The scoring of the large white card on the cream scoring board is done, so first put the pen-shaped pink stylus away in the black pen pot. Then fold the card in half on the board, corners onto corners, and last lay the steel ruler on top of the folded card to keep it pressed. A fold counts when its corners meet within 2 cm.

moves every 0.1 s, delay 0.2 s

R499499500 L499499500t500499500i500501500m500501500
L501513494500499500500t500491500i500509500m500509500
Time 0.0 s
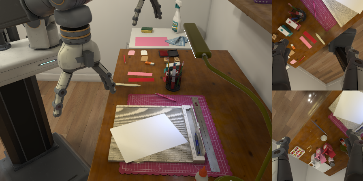C534 R471579360501600500574500567126t500425646i512574647m488574647e450526373 L514576507500600500427500432126t500575645i512426647m488426647e491525505

L504535485500497500500t500488500i500512500m500512500
L506550479500496500500t500489500i500511500m500511500
L506554477500496500500t500491500i500511500m500511500
L507554478500496499500t500493500i500511500m500511500
L508553478500496499500t500494500i500511500m500511500
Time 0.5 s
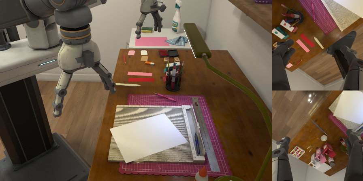C534 R472579360501600500574500567126t500425646i512574647m488574647e450526373 L517596499499600500430500429105t500562646i512440647m488440647e493540499

L509551480499496499500t500494500i500511500m500511500
L511548482499496499500t500494500i500511500m500511500
L514545483500496499500t500493500i500511500m500511500
L516542485500496500500t500492500i500512500m500512500
L518540487500497500500t500491500i500512500m500512500
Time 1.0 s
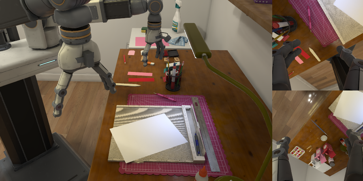C534 R472579360501600500574500567126t500425646i512574647m488574647e450526373 L523623488500600500436500423079t500552646i512456647m488456647e498562490

L520538489500497499500t500491500i500510500m500510500
L521534491499497499500t500491500i500505500m500505500
L521531494499497499500t500491500i500503500m500503500
L521528496t500497500
L522525499500499500500t500496499i500505499m500505499
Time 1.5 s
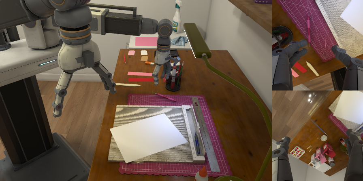C534 R472579360501600500574500567126t500425646i512574647m488574647e450526373 L534644483500600500440500420054t500539646i512468647m488468647e509579486

L523522501500499500500t500496500i500501500m500501500
L523520502t500495500
L516514502t500497500i500501500m500501500
L507505501t500497500i500499500m500499500
hold
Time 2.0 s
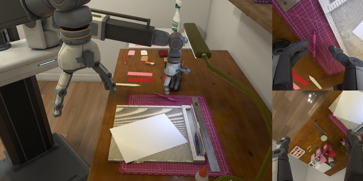C534 R472579360501600500574500567126t500425646i512574647m488574647e450526373 L546656483499600500441500419046t500533646i512470647m488470647e521590485

R498498500
hold
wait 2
L498497501
hold
hold
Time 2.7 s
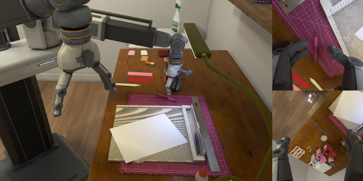C534 R472579360501600500574500567126t500425646i512574647m488574647e450526373 L546656483500600500441500419045t500532646i512470647m488470647e522590486

L499498500
hold
L499500500
L500511502
L501522503500499500500
L501523502
L500518501
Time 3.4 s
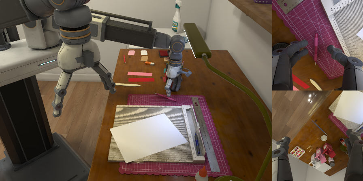C534 R471579360501600500574500567126t500425646i512574647m488574647e450526373 L546661484500600500442500419045t500532646i512470647m488470647e522594486

L500512501500500499500
L499509501
L499504500
L499500500
hold
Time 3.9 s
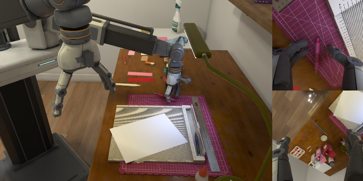C534 R472579360501600500574500567126t500425646i512574647m488574647e450526373 L546668484500600500442500419045t500532646i512470647m488470647e522600486

hold
L499500500
L499501500
hold
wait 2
L499500500
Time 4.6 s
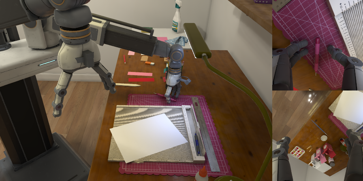C534 R471579360501600500574500567126t500425646i512574647m488574647e450526373 L546669484500600500442500419045t500532646i512470647m488470647e522600486

L499501500
hold
hold
L499499501
hold
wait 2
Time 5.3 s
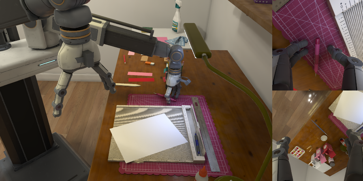C534 R471579360501600500574500567126t500425646i512574647m488574647e450526373 L546670484500600500442500419045t500532646i512470647m488470647e522601486

hold
L499500500
hold
hold
L499501500
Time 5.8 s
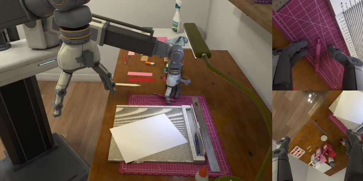C534 R471579360501600500574500567126t500425646i512574647m488574647e450526373 L546670484500600500442500419045t500532646i512470647m488470647e522601486

L499502500
Lm500499500
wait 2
L500501501t500500499
L500499501
L499499500
L499499500i500499500
Lt500500501
Li500499500
Lt500497500i500504500m500503500
Lt500495500m500504500
Li500505500m500505500
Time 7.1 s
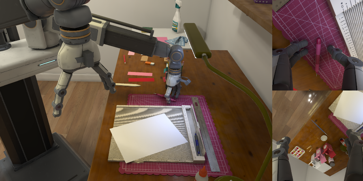C534 R471579360501600500574500567126t500425646i512574647m488574647e450526373 L546670484500600500442500419044t500531646i512470646m488469646e522601486

Lt500495500i500505500
Lt500495500i500504500m500505500
Lt500495500i500505500m500505500
Lt500495500i500504500
Lt500495500i500504500m500505500
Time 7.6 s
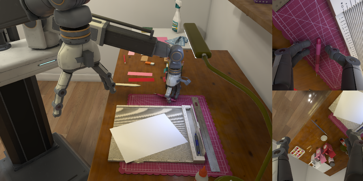C534 R471579360501600500574500567126t500425646i512574647m488574647e450526373 L546670484500600500442500419031t500524645i512477646m488475646e522601486

Lt500495500i500504500m500504500
Lt500495500i500504500m500504500
Lt500495500i500504500m500504500
Lt500495500i500504500m500504500
Lt500495500i500504500m500504500
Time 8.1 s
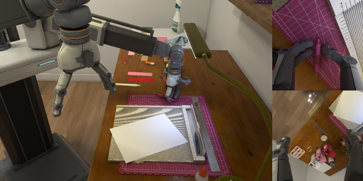C534 R471579360501600500574500567126t500425646i512574647m488574647e450526373 L546670484500600500442500419019t500518646i512483646m488481646e522601486

Lt500494500i500504500m500504500
Lt500494499i500504500m500504500
Lt500494499i500504500m500504500
Lt500497500i500505500m500505500
Lt500499500i500499500m500505500
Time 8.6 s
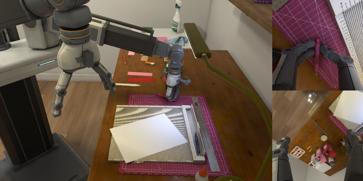C534 R471579360501600500574500567126t500425646i512574647m488574647e450526373 L546670484500600500442500419008t500512646i512487647m488486646e522601486

Lt500494497i500504498m500503498
Lt500488494i500508496m500507496
Lt500483492i500513495m500510495
hold
Lt500485493
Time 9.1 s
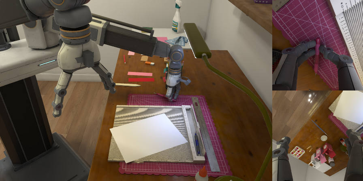C534 R471579360501600500574500567126t500425646i512574647m488574647e450526373 L546670484500600500442500419005t500511645i512489646m488488646e522601486

hold
Lt500486493
L499497500
L496487500
L491475500
L480467499
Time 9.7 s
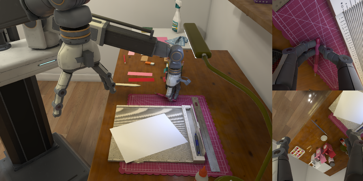C534 R472579360501600500574500567126t500425646i512574647m488574647e450526373 L546669484500600500442500419005t500510645i512489646m488488646e522599486

L472462498499500500500
L472455500494502501500
L476449501488504502500
L481442503482505502500
L485437503478506501500
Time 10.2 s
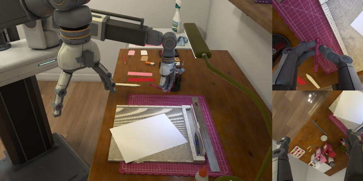C534 R471579360501600500574500567126t500425646i512574647m488574647e450526373 L535650484500600494441495420005t500510645i512489646m488488646e510582491

L489437503476506499500
L493440504476506496500
L498446505476506493500
L503453507476506491500
L508461510477505488500
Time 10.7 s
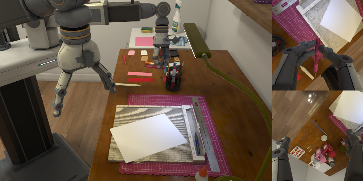C534 R471579360501600500574500567126t500425646i512574647m488574647e450526373 L530618484500590456432468434005t500510645i512489646m488488646e504562511

L512468513477504486500
L515475517478503484500
L517482521480502482500
L518489526481501480500
L519494530482499478500
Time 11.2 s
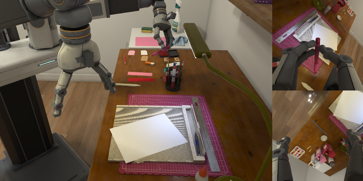C534 R471579360501600500574500567126t500425646i512574647m488574647e450526373 L536600490515562423418464455005t500510645i512489646m488488646e503563532

L520498536483498477500
L519502540485497476500
L518505545486495475500
L515506545488495476500
L508504529493496485500
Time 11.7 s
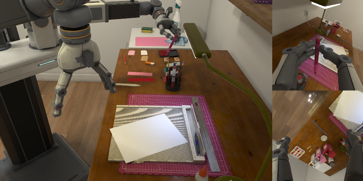C534 R471579360501600500574500567126t500425646i512574647m488574647e450526373 L547598508535526410409487461005t500510645i512489646m488488646e504581554

L502501510
L499498500500500499500
hold
L499499499500500500500
L498500499500498500500
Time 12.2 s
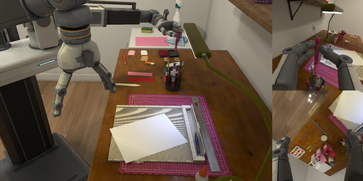C534 R471579360501600500574500567126t500425646i512574647m488574647e450526373 L551599518543510410410500457005t500510645i512489646m488488646e504588561

L497505498500490500500
L496511497500480500500
L494515496500475500500
L494516496499475500500
L495518497499479500500t500486494i500513494
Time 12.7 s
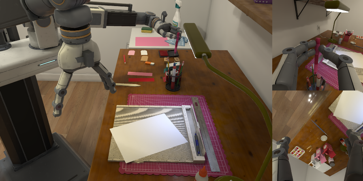C534 R471579360501600500574500567126t500425646i512574647m488574647e450526373 L551603518559510420420500440005t500510645i512489646m488488646e491591553

L496520498500484500500
L496525500501491500500
L496529502
L497531503500499500500
L497530502
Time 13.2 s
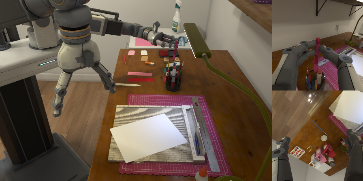C534 R471579360501600500574500567126t500425646i512574647m488574647e450526373 L549615518580510440440500420005t500510645i512489646m488488646e480601543

L497528502
L497525502
L498522501
L498520501
L498520500
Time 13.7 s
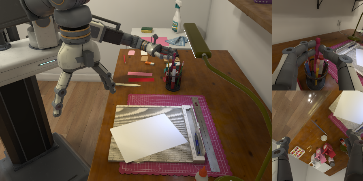C534 R471579360501600500574500567126t500425646i512574647m488574647e450526373 L548631519580510441440500420005t500510645i512489646m488488646e480614544

L498517500
L499510500
hold
hold
hold
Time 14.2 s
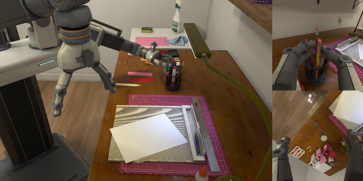C534 R471579360501600500574500567126t500425646i512574647m488574647e450526373 L547640519580510441440500420005t500510645i512489646m488488646e480620545

hold
hold
L499498499
hold
hold
hold
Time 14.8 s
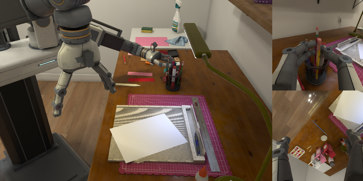C534 R471579360501600500574500567126t500425646i512574647m488574647e450526373 L547640519580511441440500420005t500510645i512489646m488488646e480620545

Lt500493497i500506498m500505498
Lt500499500i500501500m500501500
Lt500501500i500498500m500498500
Lt500503500i500497500m500497500
Lt500504500i500496500m500496500
Lt500507500i500494500m500494500
L499498500m500496500
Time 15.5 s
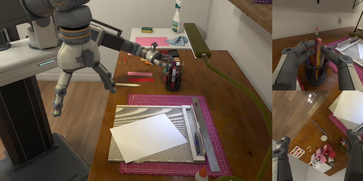C534 R471579360501600500574500567126t500425646i512574647m488574647e450526373 L547640519580511441440500420010t500513646i512486647m488486646e480620545

Li500497500
Lt500502500
hold
hold
hold
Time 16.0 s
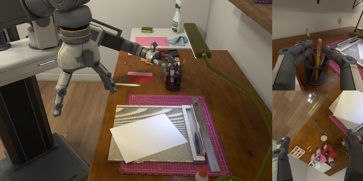C534 R471579360501600500574500567126t500425646i512574647m488574647e450526373 L547640519580511441440500420021t500519646i512481647m488481646e480620545

hold
L496480502t500502500i500497500m500497500
L493461503500501500500t500511500i500489500m500489500
L492455499502502499500t500519500i500481500m500481500
L494460492505504498500t500521500i500479500m500479500
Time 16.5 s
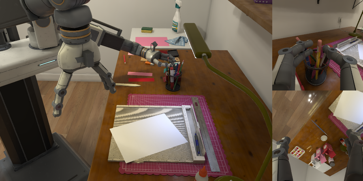C534 R472579360501600500574500567126t500425646i512574647m488574647e450526373 L547635519580511441440500420023t500521646i512480647m488480646e478613545

L496473477512510497500
L498487462518515495500
L499497450522519493500
L497501444525523491500
L494503444526525490500
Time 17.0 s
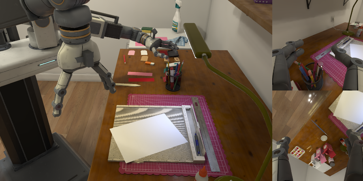C534 R471579360501600500574500567126t500425646i512574647m488574647e450526373 L545621507569520431428519433067t500543646i512458647m488458646e482599538

L491503446525526489500
L489503448524527488500
L487504450523528487500
L486505453522528486500
L484506455521529486500
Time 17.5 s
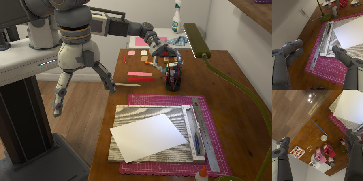C534 R471579360501600500574500567126t500425646i512574647m488574647e450526373 L540624478539545420417554489068t500543646i512458647m488458646e493589519

L483508458520531486500
L483509460520532486500
L482510463519533485500
L482511465518534485500
L483513467518534485500
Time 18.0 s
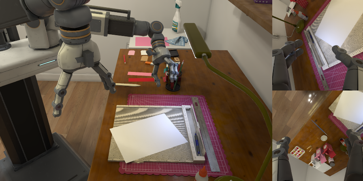C534 R471579360501600500574500567126t500425646i512574647m488574647e450526373 L531629455510569428447565554068t500543646i512458647m488458646e501582496

L483514468517535485500
L484515470516536486500
L484516472516537486500
L485518473516537486500
L486519473515538487500
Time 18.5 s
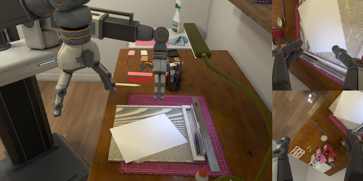C534 R471579360501600500574500567126t500425646i512574647m488574647e450526373 L522638438491588454513547587068t500543646i512458647m488458646e503580470

L488521473515539487500
L489522473515539487500
L490522473515538488500
L491521475515536490500
L494512484509523493500
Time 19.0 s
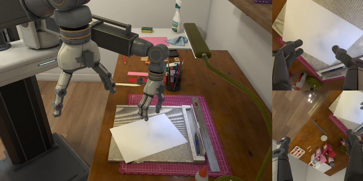C534 R471579360501600500574500567126t500425646i512574647m488574647e450526373 L516650425493599487577513562068t500543646i512458647m488458646e497586441

L497503494503508497500
hold
hold
L499513503499499501500
L499526504499499502500
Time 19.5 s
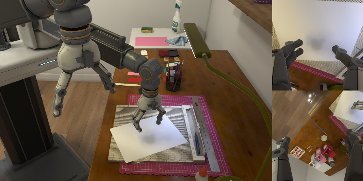C534 R471579360501600500574500567126t500425646i512574647m488574647e450526373 L514655419500600500592500539068t500543646i512458647m488458646e494588433

L499527504499499502500
L499520503499500502500
L498515502499500501500
L499511501
L499506500
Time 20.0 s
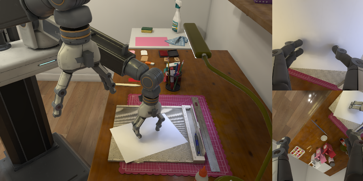C534 R471579360501600500574500567126t500425646i512574647m488574647e450526373 L514667421496600498592504540068t500543646i512458647m488458646e496599435

Lt500501500
hold
hold
L499506501t500496501i500504500m500504500
L499507501t500493501i500506500m500506501
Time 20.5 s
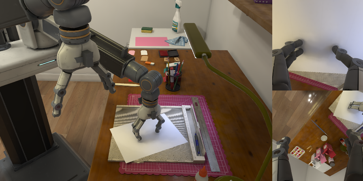C534 R471579360501600500574500567126t500425646i512574647m488574647e450526373 L514668421498600499592502540068t500543645i512458647m488458646e495599434

L499508500t500489500i500508500m500508500
L499509500t500479497i500517498m500514498
Lt500470493i500523496m500520496
Lt500470493i500524496m500518496
Lt500476494i500522496m500515497
Lt500490499i500514499m500509499
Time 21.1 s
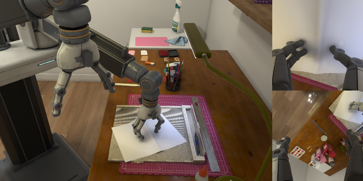C534 R471579360501600500574500567126t500425646i512574647m488574647e450526373 L514668420498600498592503540036t500525642i512469645m488474644e495600434

Lt500499502i500507501m500504501
Lt500504504i500502503m500500503
Lt500505504
L500505502t500502503i500503502m500500502
L500502502t500493499i500510499m500507499
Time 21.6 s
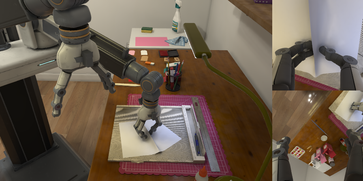C534 R471579360501600500574500567126t500425646i512574647m488574647e450526373 L513668420496600498592504540012t500512640i512482643m488484644e496600434

L500499501t500485494i500516496m500514495
L499496501t500484493i500517495m500515495
L499492501t500487494i500514495m500513495
L499487501t500488495i500512496m500511497
L499481501t500487495
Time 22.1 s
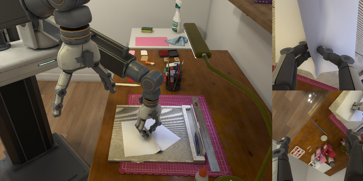C534 R471579360501600500574500567126t500425646i512574647m488574647e450526373 L514667421496600498592504540000t500506640i512490643m488491642e496598435

L499476501t500487494i500513495m500510497
L499472501t500486493i500514494m500511495
L499468500t500486493m500513495
L499466500i500514494
L499465501
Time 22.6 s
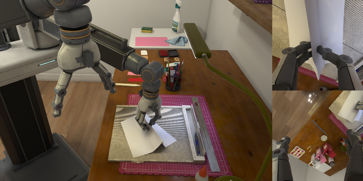C534 R471579360501600500574500567126t500425646i512574647m488574647e450526373 L514656421497600498592504540000t500506641i512491644m488492644e495587435

L499468501t500485492i500515493
L499480501m500514494
hold
hold
L499499500t500484492
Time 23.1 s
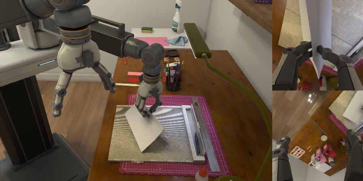C534 R471579360501600500574500567126t500425646i512574647m488574647e450526373 L514642421497600498592504540000t500506641i512491645m488492644e495577435

hold
hold
Lt500484491i500516493
L498497497497496502500m500515493
L494493490490489505500
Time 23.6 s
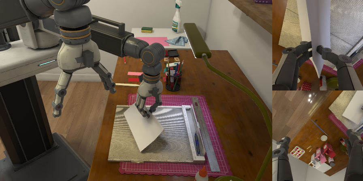C534 R471579360501600500574500567126t500425646i512574647m488574647e450526373 L514642421496600498592504540000t500505642i512490645m488492645e495578435

L491490484485484508500
L491490482484481509500
L492492482484480510500
L493494483483480511500
L496495484483480511500
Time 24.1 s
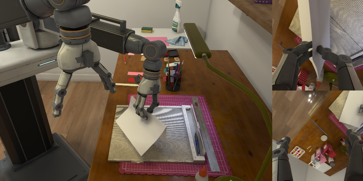C534 R471579360501600500574500567126t500425646i512574647m488574647e450526373 L510638412487595472575528560000t500505642i512491645m488492645e496577441

L498496485484480512500
L499498486485480513500
L501501487485479513500
L503502489485479513500
L504503491486481513500
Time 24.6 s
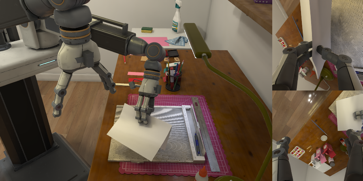C534 R471579360501600500574500567126t500425646i512574647m488574647e450526373 L509637403484579441539560570000t500505642i512491645m488492645e497584450

L505504497488485511500
L505506505491490508500
L504509515494494504500
L503511522497497502500
L503512525498499501500
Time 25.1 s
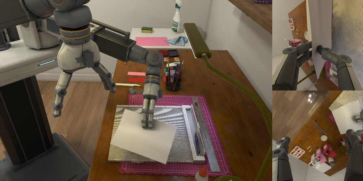C534 R471579360501600500574500567126t500425646i512574647m488574647e450526373 L512640403488564424510577563000t500505642i512491645m488492645e497594458

L502513523
L502513520
L502513519
L502515519
L502516519
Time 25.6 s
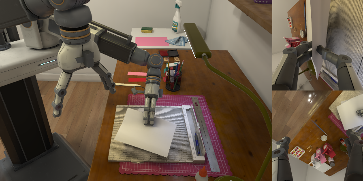C534 R471579360501600500574500567126t500425646i512574647m488574647e450526373 L514648415488562422509578561000t500505642i512491645m488492645e498601469

L502517518501500500500
L502517516
L501516515502500499500
L501516515
L501512513
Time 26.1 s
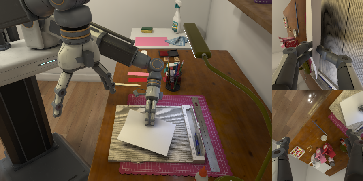C534 R471579360501600500574500567126t500425646i512574647m488574647e450526373 L515658424488563423509578562000t500505642i512491645m488492645e500609475

L500506507
hold
hold
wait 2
L499494501503500500500t500486493i500514494m500513494
L500489502505500500500t500508505i500492504m500491504
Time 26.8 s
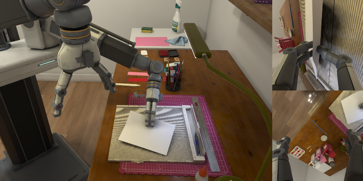C534 R471579360501600500574500567126t500425646i512574647m488574647e450526373 L516661427489564424509577563000t500505642i512491645m488492645e500612478

L499487502505500499500t500547510i500462507m500462507
L499488502505500499500t500564505i500441502m500440503
L499488501506500499500t500557499i500453500m500452500
L500488501506500499500t500532494i500465494m500464494
L499486502506500499500t500516495m500483495
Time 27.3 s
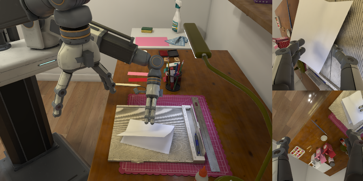C534 R471579360501600500574500567126t500425646i512574647m488574647e450526373 L516656428489571430510570570100t500560650i512443651m488443652e499604476

L499485503506500499500
L499484503507500499500
L499484503507500499500t500501499
L499484502507500499500t500499500
L500484502506500499500
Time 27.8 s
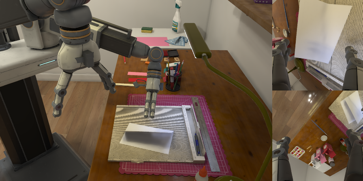C534 R471579360501600500574500567126t500425646i512574647m488574647e450526373 L516649429491579439511561578126t500576646i512427647m488426647e498594472

L500485503506500499500
L499485503506500499500
L499484502506500499500
L499482502506500499500
L499480504508500499500
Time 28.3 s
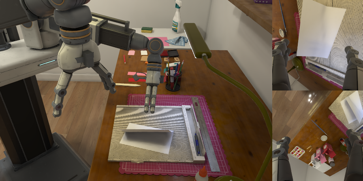C534 R471579360501600500574500567126t500425646i512574647m488574647e450526373 L516642431492586449512552585126t500575646i512427647m488426647e497584469

L500479504508500499500
L500485502505500499500
hold
hold
hold
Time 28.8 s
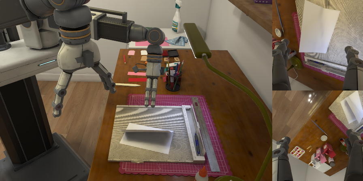C534 R471579360501600500574500567126t500425646i512574647m488574647e450526373 L517634432494590458513543590126t500575646i512427647m488426647e497576466

hold
hold
L498499501
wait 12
L500505521505480503500t500492500i500508500m500508500
L502512541510460506500t500488500i500511500m500512500
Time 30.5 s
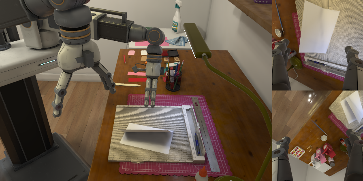C534 R471579360501600500574500567126t500425646i512574647m488574647e450526373 L516635432494590458513543589126t500575646i512427647m488426647e497576466

L508515548510451506500t500489500i500511500m500511500
L518515545509451504500t500491499i500510499m500510499
L531515542507451502500t500493499i500510499m500511499
L544514539506452500500t500494500i500510500m500511500
L554513533504456499500t500494500i500512500m500512500
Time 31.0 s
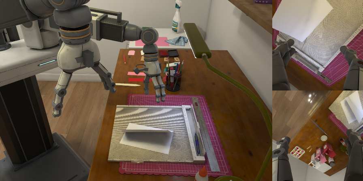C534 R471579360501600500574500567126t500425646i512574647m488574647e450526373 L523642453511596474445528579102t500561646i512441647m488441647e493580476

L559512529502460497500t500493500i500512497m500513496
L562511526501463496500t500493500i500512494m500512493
L561511524501467496500t500492500i500513487m500513486
L554515518500477496500t500492498i500511486m500508489
L545519512500487497500t500491494i500504493m500504493
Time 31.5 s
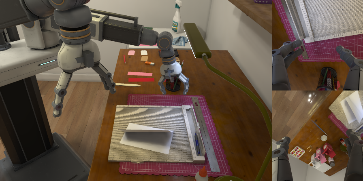C534 R471579360501600500574500567126t500425646i512574647m488574647e450526373 L553649470527596493406528520074t500551646i512459643m488461642e515587478

L539525508500494498500t500491491i500502495m500502496
L535526506t500490488
L521517503t500495493
Lt500497495
L499498500t500498497
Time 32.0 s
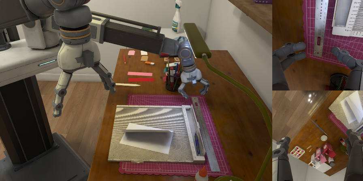C534 R472579360501600500574500567126t500425646i512574647m488574647e450526373 L576662476531595498405531503051t500536635i512468631m488468631e534598480

Li500501500m500501500
Lt500498502i500503500m500503500
Lt500500501i500500501m500501500
Lt500499498i500499500m500499500
L499497500i500499500
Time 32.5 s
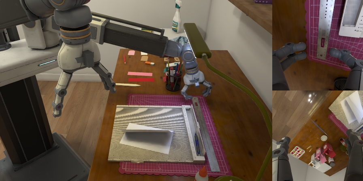C534 R472579360501600500574500567126t500425646i512574647m488574647e450526373 L576663476531595498405531503046t500533632i512470630m488470631e533598480

Lm500499500
hold
hold
Li500507504m500507504
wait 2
Li500507503m500507503
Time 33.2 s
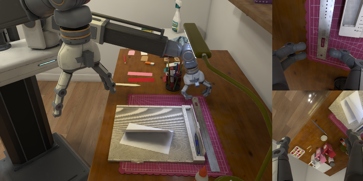C534 R472579360501600500574500567126t500425646i512574647m488574647e450526373 L576662476531595498405531503044t500532629i512471633m488471633e533598480

Li500507503m500507503
Li500505503m500505503
Li500502503m500502503
Li500498503m500498503
Li500497504m500497504
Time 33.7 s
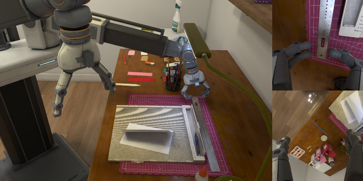C534 R472579360501600500574500567126t500425646i512574647m488574647e450526373 L576662476531595498405531503035t500532629i512480638m488480638e533598480

Li500496503m500496503
Li500496503m500496503
Li500496503m500496503
L499500500i500496503m500496503
L500508501i500496503m500496503
L502516502i500496502m500496502
L502517502501501499500i500497502m500497502
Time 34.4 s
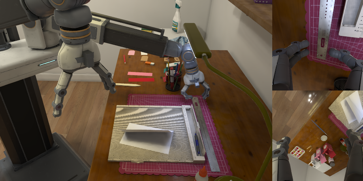C534 R471579360501600500574500567126t500425646i512574647m488574647e450526373 L577664476531595498405531503043t500532630i512472645m488472645e534599480

L501513501
L499509500
L499507500
L499504500
hold
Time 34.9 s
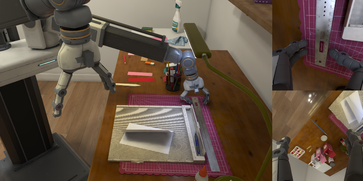C534 R471579360501600500574500567126t500425646i512574647m488574647e450526373 L577671476532595499405532504046t500532629i512469647m488469647e534605480

hold
L503501500
L505502500
hold
hold
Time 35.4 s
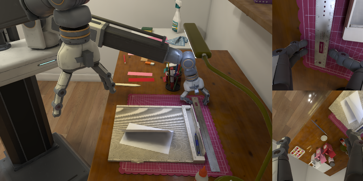C534 R471579360501600500574500567126t500425646i512574647m488574647e450526373 L578672476531595499405531504045t500531628i512469647m488469647e536606480

hold
Li500510501m500510501
Li500516497m500516497
Li500516496m500516496
Li500517495m500517495
Li500515494m500514496
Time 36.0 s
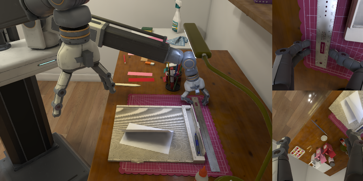C534 R471579360501600500574500567126t500425646i512574647m488574647e450526373 L578672476531595499405531504033t500531628i512481645m488481645e536606480

Li500513496m500512497
Li500512496m500512496
L500502501i500510497m500512496
Li500510498m500512496
Li500509499m500511496
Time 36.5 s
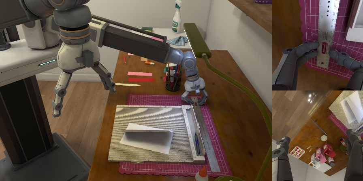C534 R471579360501600500574500567126t500425646i512574647m488574647e450526373 L579672476532595499405532504018t500532628i512497640m488497641e536606480

Li500510498m500512495
Li500511496m500513494
hold
hold
L498502503i500502496m500502496
L499499507500500500500i500501497m500501497
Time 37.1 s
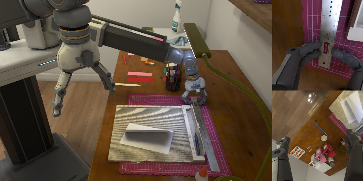C534 R471579360501600500574500567126t500425646i512574647m488574647e450526373 L579671476532595499405532504019t500538630i512501641m488501641e536605480

L501498517i500500497m500500497
L504496526500501499500i500504496m500503496
L505496532i500507494m500506494
L506496535500502499500i500510494m500510494
L505497534
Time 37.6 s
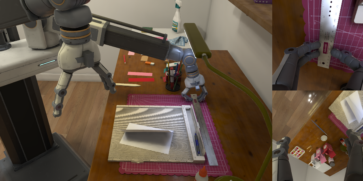C534 R472579360501600500574500567126t500425646i512574647m488574647e450526373 L581671486532595498405532505020t500537630i512499639m488499639e537605489

L504497532
L503498531i500503501m500503501
L503498529i500503502m500503502
L502500522500501500500i500504501m500504501
L500501515i500506498m500507499
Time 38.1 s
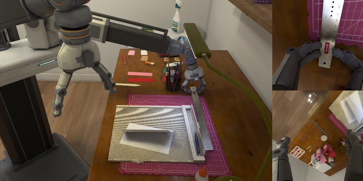C534 R472579360501600500574500567126t500425646i512574647m488574647e450526373 L583670503533595498406533506020t500538631i512501641m488501641e540605503

L499501507i500508495m500508496
Li500508494m500508494
L499500501
hold
Lt500500501i500490505m500490505
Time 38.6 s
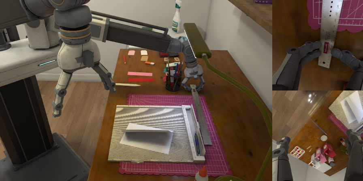C534 R471579360501600500574500567126t500425646i512574647m488574647e450526373 L584671507533595498406533507019t500537630i512501641m488501641e540605507

Li500487504m500487504
Lt500501500i500486505m500486505
L499500500500500500500i500488503m500487504
Li500488502m500487502
Li500489501m500488501
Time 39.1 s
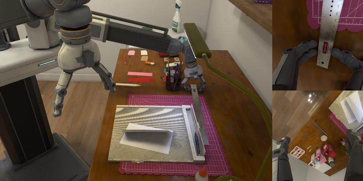C534 R472579360501600500574500567126t500425646i512574647m488574647e450526373 L584671507532595498406532507032t500538630i512488646m488488646e540606507

Li500490500m500490500
Lm500494500
hold
Lm500499500
L499498500
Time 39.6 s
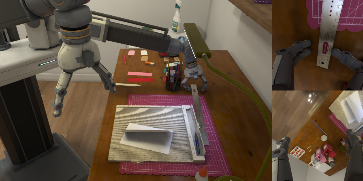C534 R472579360501600500574500567126t500425646i512574647m488574647e450526373 L584671507532595498406532507044t500537630i512476647m488475647e540606507

hold
hold
L496495495
L494492487500500501500
L493491473
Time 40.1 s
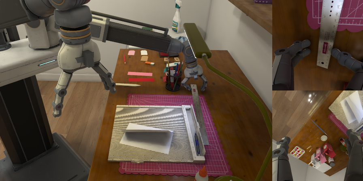C534 R472579360501600500574500567126t500425646i512574647m488574647e450526373 L583671506532595498406532507045t500537630i512475647m488475647e540605506

L493493460i500499500m500499500
L493494454
L493495455
L493495455
L494496458
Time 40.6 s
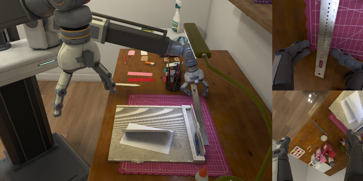C534 R472579360501600500574500567126t500425646i512574647m488574647e450526373 L580668487531595498405531507046t500538630i512474647m488474647e537603489

L496497474
hold
L499498500
hold
Lt500500505i500487496m500487495
L498499500t500498503i500494484m500494483
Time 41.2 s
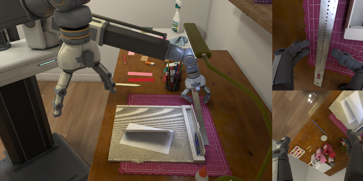C534 R472579360501600500574500567126t500425646i512574647m488574647e450526373 L579668475531595498405531507046t500538630i512474647m488474647e536602480

L498500500500499500500
L497500500t500499501i500496493m500496493
L497500500500499500500i500499496m500499496
hold
Lt500500504i500502498m500502498
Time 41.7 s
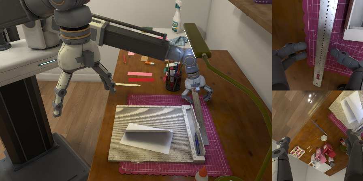C534 R472579360501600500574500567126t500425646i512574647m488574647e450526373 L578668475531595498405531506051t500536634i512467633m488467633e535603479

Lt500493501i500506498m500506498
L499498500t500497497i500500499m500499500
Lt500498494i500499500m500499500
hold
Lt500500497
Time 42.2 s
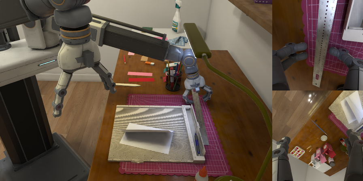C534 R472579360501600500574500567126t500425646i512574647m488574647e450526373 L578668475531595498405531505044t500532634i512471630m488471630e535603479

hold
hold
Li500507504m500507504
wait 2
Li500507503m500507503
Li500507503m500507503
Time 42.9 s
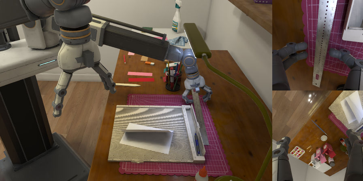C534 R472579360501600500574500567126t500425646i512574647m488574647e450526373 L578668475531595498405531505042t500533630i512474634m488474634e535603479

Li500505503m500505503
Li500501503m500502503
Li500498504m500498504
Li500497504m500497504
Li500496504m500496504
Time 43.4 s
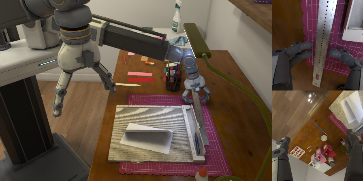C534 R472579360501600500574500567126t500425646i512574647m488574647e450526373 L578668475531595498405531505037t500532630i512478641m488478641e535603479

Li500495504m500495504
Li500495503m500495503
L499499500i500495503m500495503
L500504500i500496502m500495502
L502508500
L503507500m500498501
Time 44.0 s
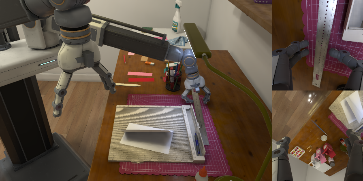C534 R471579360501600500574500567126t500425646i512574647m488574647e450526373 L578669475531595498405531505044t500532630i512471646m488471646e535604479

L503504500
L504502500
L505501500
hold
hold
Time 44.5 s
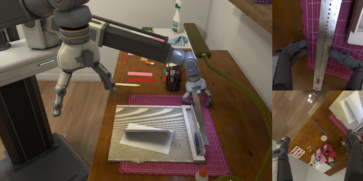C534 R471579360501600500574500567126t500425646i512574647m488574647e450526373 L580672475531595498405531506045t500532628i512470646m488469646e538606479

hold
Li500508502m500509501
Li500515497m500515497
Li500516497m500516497
Li500516495m500516496
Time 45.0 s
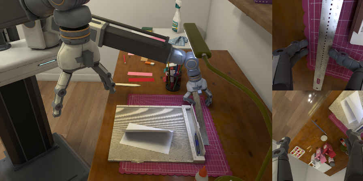C534 R471579360501600500574500567126t500425646i512574647m488574647e450526373 L581672475531595498405531505038t500531628i512475647m488475647e538606479

Li500513496m500513496
Li500513496m500513496
Li500512497m500513496
Li500511497m500511497
Li500511497m500511497
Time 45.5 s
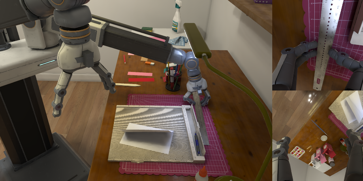C534 R471579360501600500574500567126t500425646i512574647m488574647e450526373 L581672475531595498405531505019t500531628i512495641m488495641e538606479

Li500511496m500511496
Li500512495m500512495
Li500513493m500513493
Lt500495502i500504489m500505489
Lt500490502i500506485m500507485
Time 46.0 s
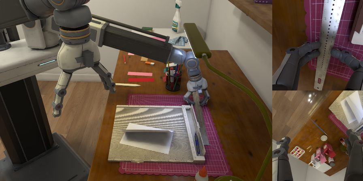C534 R471579360501600500574500567126t500425646i512574647m488574647e450526373 L581671475531595498405532506020t500537630i512500641m488500641e538605479

Lt500483499i500511481m500512481
Lt500481497i500515484m500516484
Li500515488m500515488
Lt500480494i500514491m500514490
Li500513491m500514491
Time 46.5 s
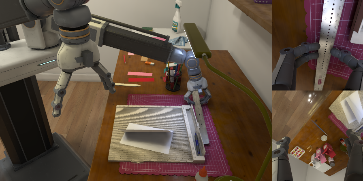C534 R471579360501600500574500567126t500425646i512574647m488574647e450526373 L581670475531595498405531506022t500536633i512497633m488496634e539605479

hold
hold
L500501501500498498500
L501496501500497498500
L501490501500497496500t500480492i500513492m500514491
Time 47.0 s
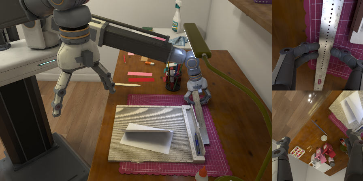C534 R471579360501600500574500567126t500425646i512574647m488574647e450526373 L581671475531595499405531505023t500536633i512497634m488496634e539605479

L501484501499497493500
L499479501499498491500t500479490i500511494m500512493
L497475500500498490500
L496471500500499490500m500511494
L495468500500499490500
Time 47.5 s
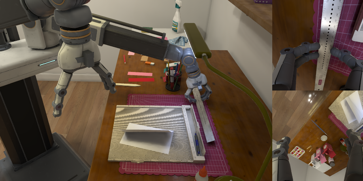C534 R472579360501600500574500567126t500425646i512574647m488574647e450526373 L582663475542591500409542501022t500536634i512497634m488496634e532600479

L495467501500500491500
L495468500500500492500
L497480500500500495500
L498492500
Lt500479490i500511494m500511494
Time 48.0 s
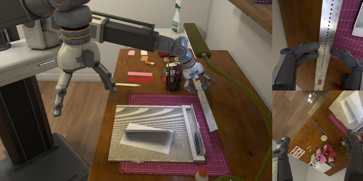C534 R471579360501600500574500567126t500425646i512574647m488574647e450526373 L580648475555584500416555500022t500535634i512497635m488496635e523591479

hold
L498498498
L491496484
L484494468500501502500
L480492460500502503500i500513491m500513492
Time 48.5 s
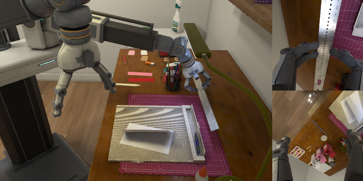C534 R472579360501600500574500567126t500425646i512574647m488574647e450526373 L579648473555584500416555501022t500534633i512495637m488494637e521591477

L479492459500503503500
L476492461500503504500
L473491464501504506500
L470490469501506507500
L467489473501507508500
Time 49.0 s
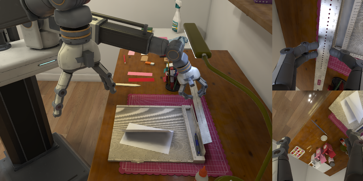C534 R472579360501600500574500567126t500425646i512574647m488574647e450526373 L567645452548587499413548506022t500534633i512495637m488494637e514586460

L463488477501508510500
L460488479502509512500
L458491480502510514500
L457495480502510515500
L457498479502511515500
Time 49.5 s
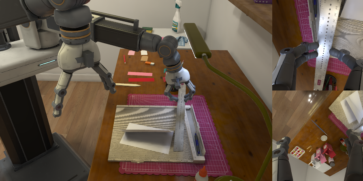C534 R471579360501600500574500567126t500425646i512574647m488574647e450526373 L547640439530595496407531521022t500534633i512495637m488494637e506578451

L458500480502511515500i500512492
L464505482502510513500
L471510484501508511500
L480517486501505507500
L488522487500503504500
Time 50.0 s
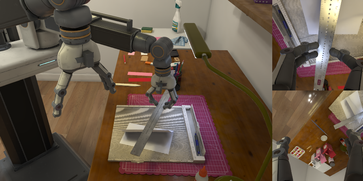C534 R471579360501600500574500567126t500425646i512574647m488574647e450526373 L527643429506600496408507538022t500534633i512495637m488494637e501578443

L492525489500501502500
L495525490
L497524490
L497523491
L497521492
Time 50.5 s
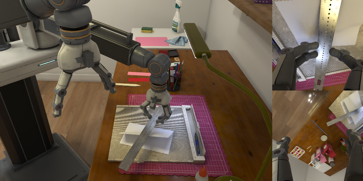C534 R471579360501600500574500567126t500425646i512574647m488574647e450526373 L523656422502600497409503541022t500534632i512495637m488494637e500589437

L497518493
L497515495
L498513496
L498511498
L499509499
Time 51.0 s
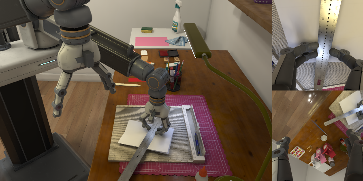C534 R471579360501600500574500567126t500425646i512574647m488574647e450526373 L522667419502600497409503541022t500534632i512495637m488494637e500598434

L499505500
hold
hold
Lt500485494i500510494m500510494
Lt500495498i500503498m500504498
L499498500t500501501i500499500m500499500
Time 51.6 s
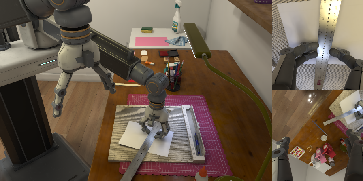C534 R471579360501600500574500567126t500425646i512574647m488574647e450526373 L522670419502600497409503541022t500534632i512495637m488494637e500601433

Lt500502504i500498500m500498500
Lt500503506i500496500m500496500
Lt500507509i500489498m500489498
Lt500516510i500481496m500480496
Lt500519508i500478496m500477496
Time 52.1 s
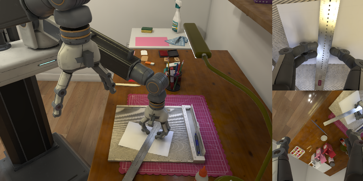C534 R471579360501600500574500567126t500425646i512574647m488574647e450526373 L522669418502600497409503541028t500535637i512491637m488490636e500600433

Lt500520506i500484498m500481498
Lt500516503i500488499m500489499
Lt500512501i500494499m500496499
Lt500510500
Lt500505499
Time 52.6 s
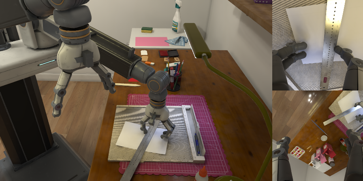C534 R471579360501600500574500567126t500425646i512574647m488574647e450526373 L522668418501600497409502541064t500549645i512468633m488467633e501599433

hold
Lt500500499
Lt500500499
Lt500499500
hold
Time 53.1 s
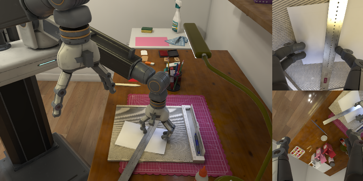C534 R471579360501600500574500567126t500425646i512574647m488574647e450526373 L522668418500600497409502541064t500549642i512467632m488467632e501600433

L499503501t500499501
Lt500498501
L499502501t500497501
L498501501t500496502
L498499501
L498496501t500496501
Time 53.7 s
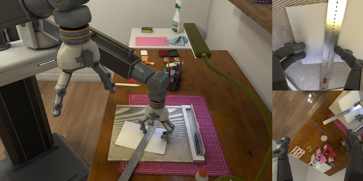C534 R471579360501600500574500567126t500425646i512574647m488574647e450526373 L521668419501600497409502541062t500547642i512467632m488467632e500600433

L498493501
L498488501
L498482501t500503502
L499477501t500504502
L499476501t500503502
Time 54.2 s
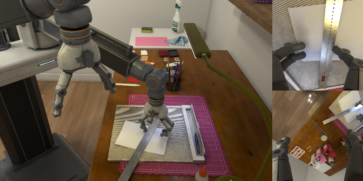C534 R471579360501600500574500567126t500425646i512574647m488574647e450526373 L521663419502600497409503541059t500544643i512467632m488467632e499596434

L499483501t500499501
Lt500496498
Lt500495495
Lt500493492
Lt500494491
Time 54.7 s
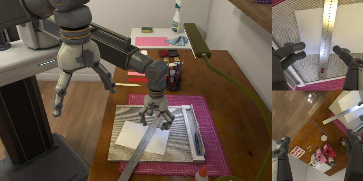C534 R471579360501600500574500567126t500425646i512574647m488574647e450526373 L521657419502600497409503541059t500543643i512467632m488467632e499590434

Lt500493491
L497489504t500499500i500490513m500489513
L492473510t500514510i500483514m500483514
L486462517t500524511i500479511m500479511
L481459523t500529507i500476504m500476504
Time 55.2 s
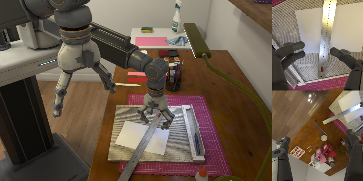C534 R472579360501600500574500567126t500425646i512574647m488574647e450526373 L519652421502600497409503541065t500539638i512457643m488457642e497586436

L478461528t500522503i500476501m500476501
L476463530t500515501
L476464530t500508500i500490500m500491500
L476463530t500505499i500497500m500497500
L481471524
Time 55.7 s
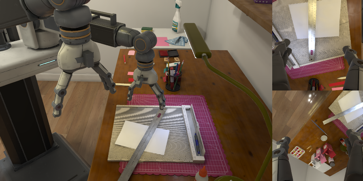C534 R471579360501600500574500567126t500425646i512574647m488574647e450526373 L508632435502600496409504541126t500572646i512427646m488427646e485569449

L490486511
Lt500501500
L500499500
hold
hold
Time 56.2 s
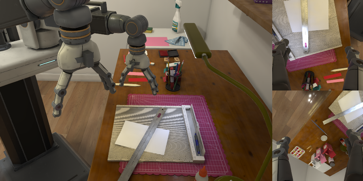C534 R471579360501600500574500567126t500425646i512574647m488574647e450526373 L504625441502600496409503541126t500575645i512426647m488426646e480564455

hold
hold
hold
hold
hold
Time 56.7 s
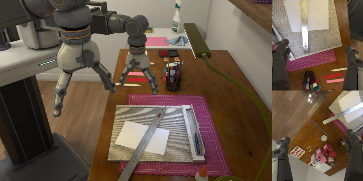C534 R471579360501600500574500567126t500425646i512574647m488574647e450526373 L504625441502600497409503541126t500575645i512426647m488426646e480564455

hold
hold
hold
hold
hold
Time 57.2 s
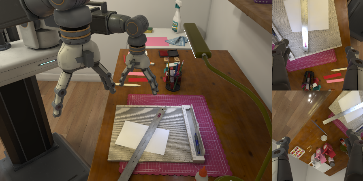C534 R471579360501600500574500567126t500425646i512574647m488574647e450526373 L504625441502600497409503541126t500575645i512426647m488426646e480564455

done
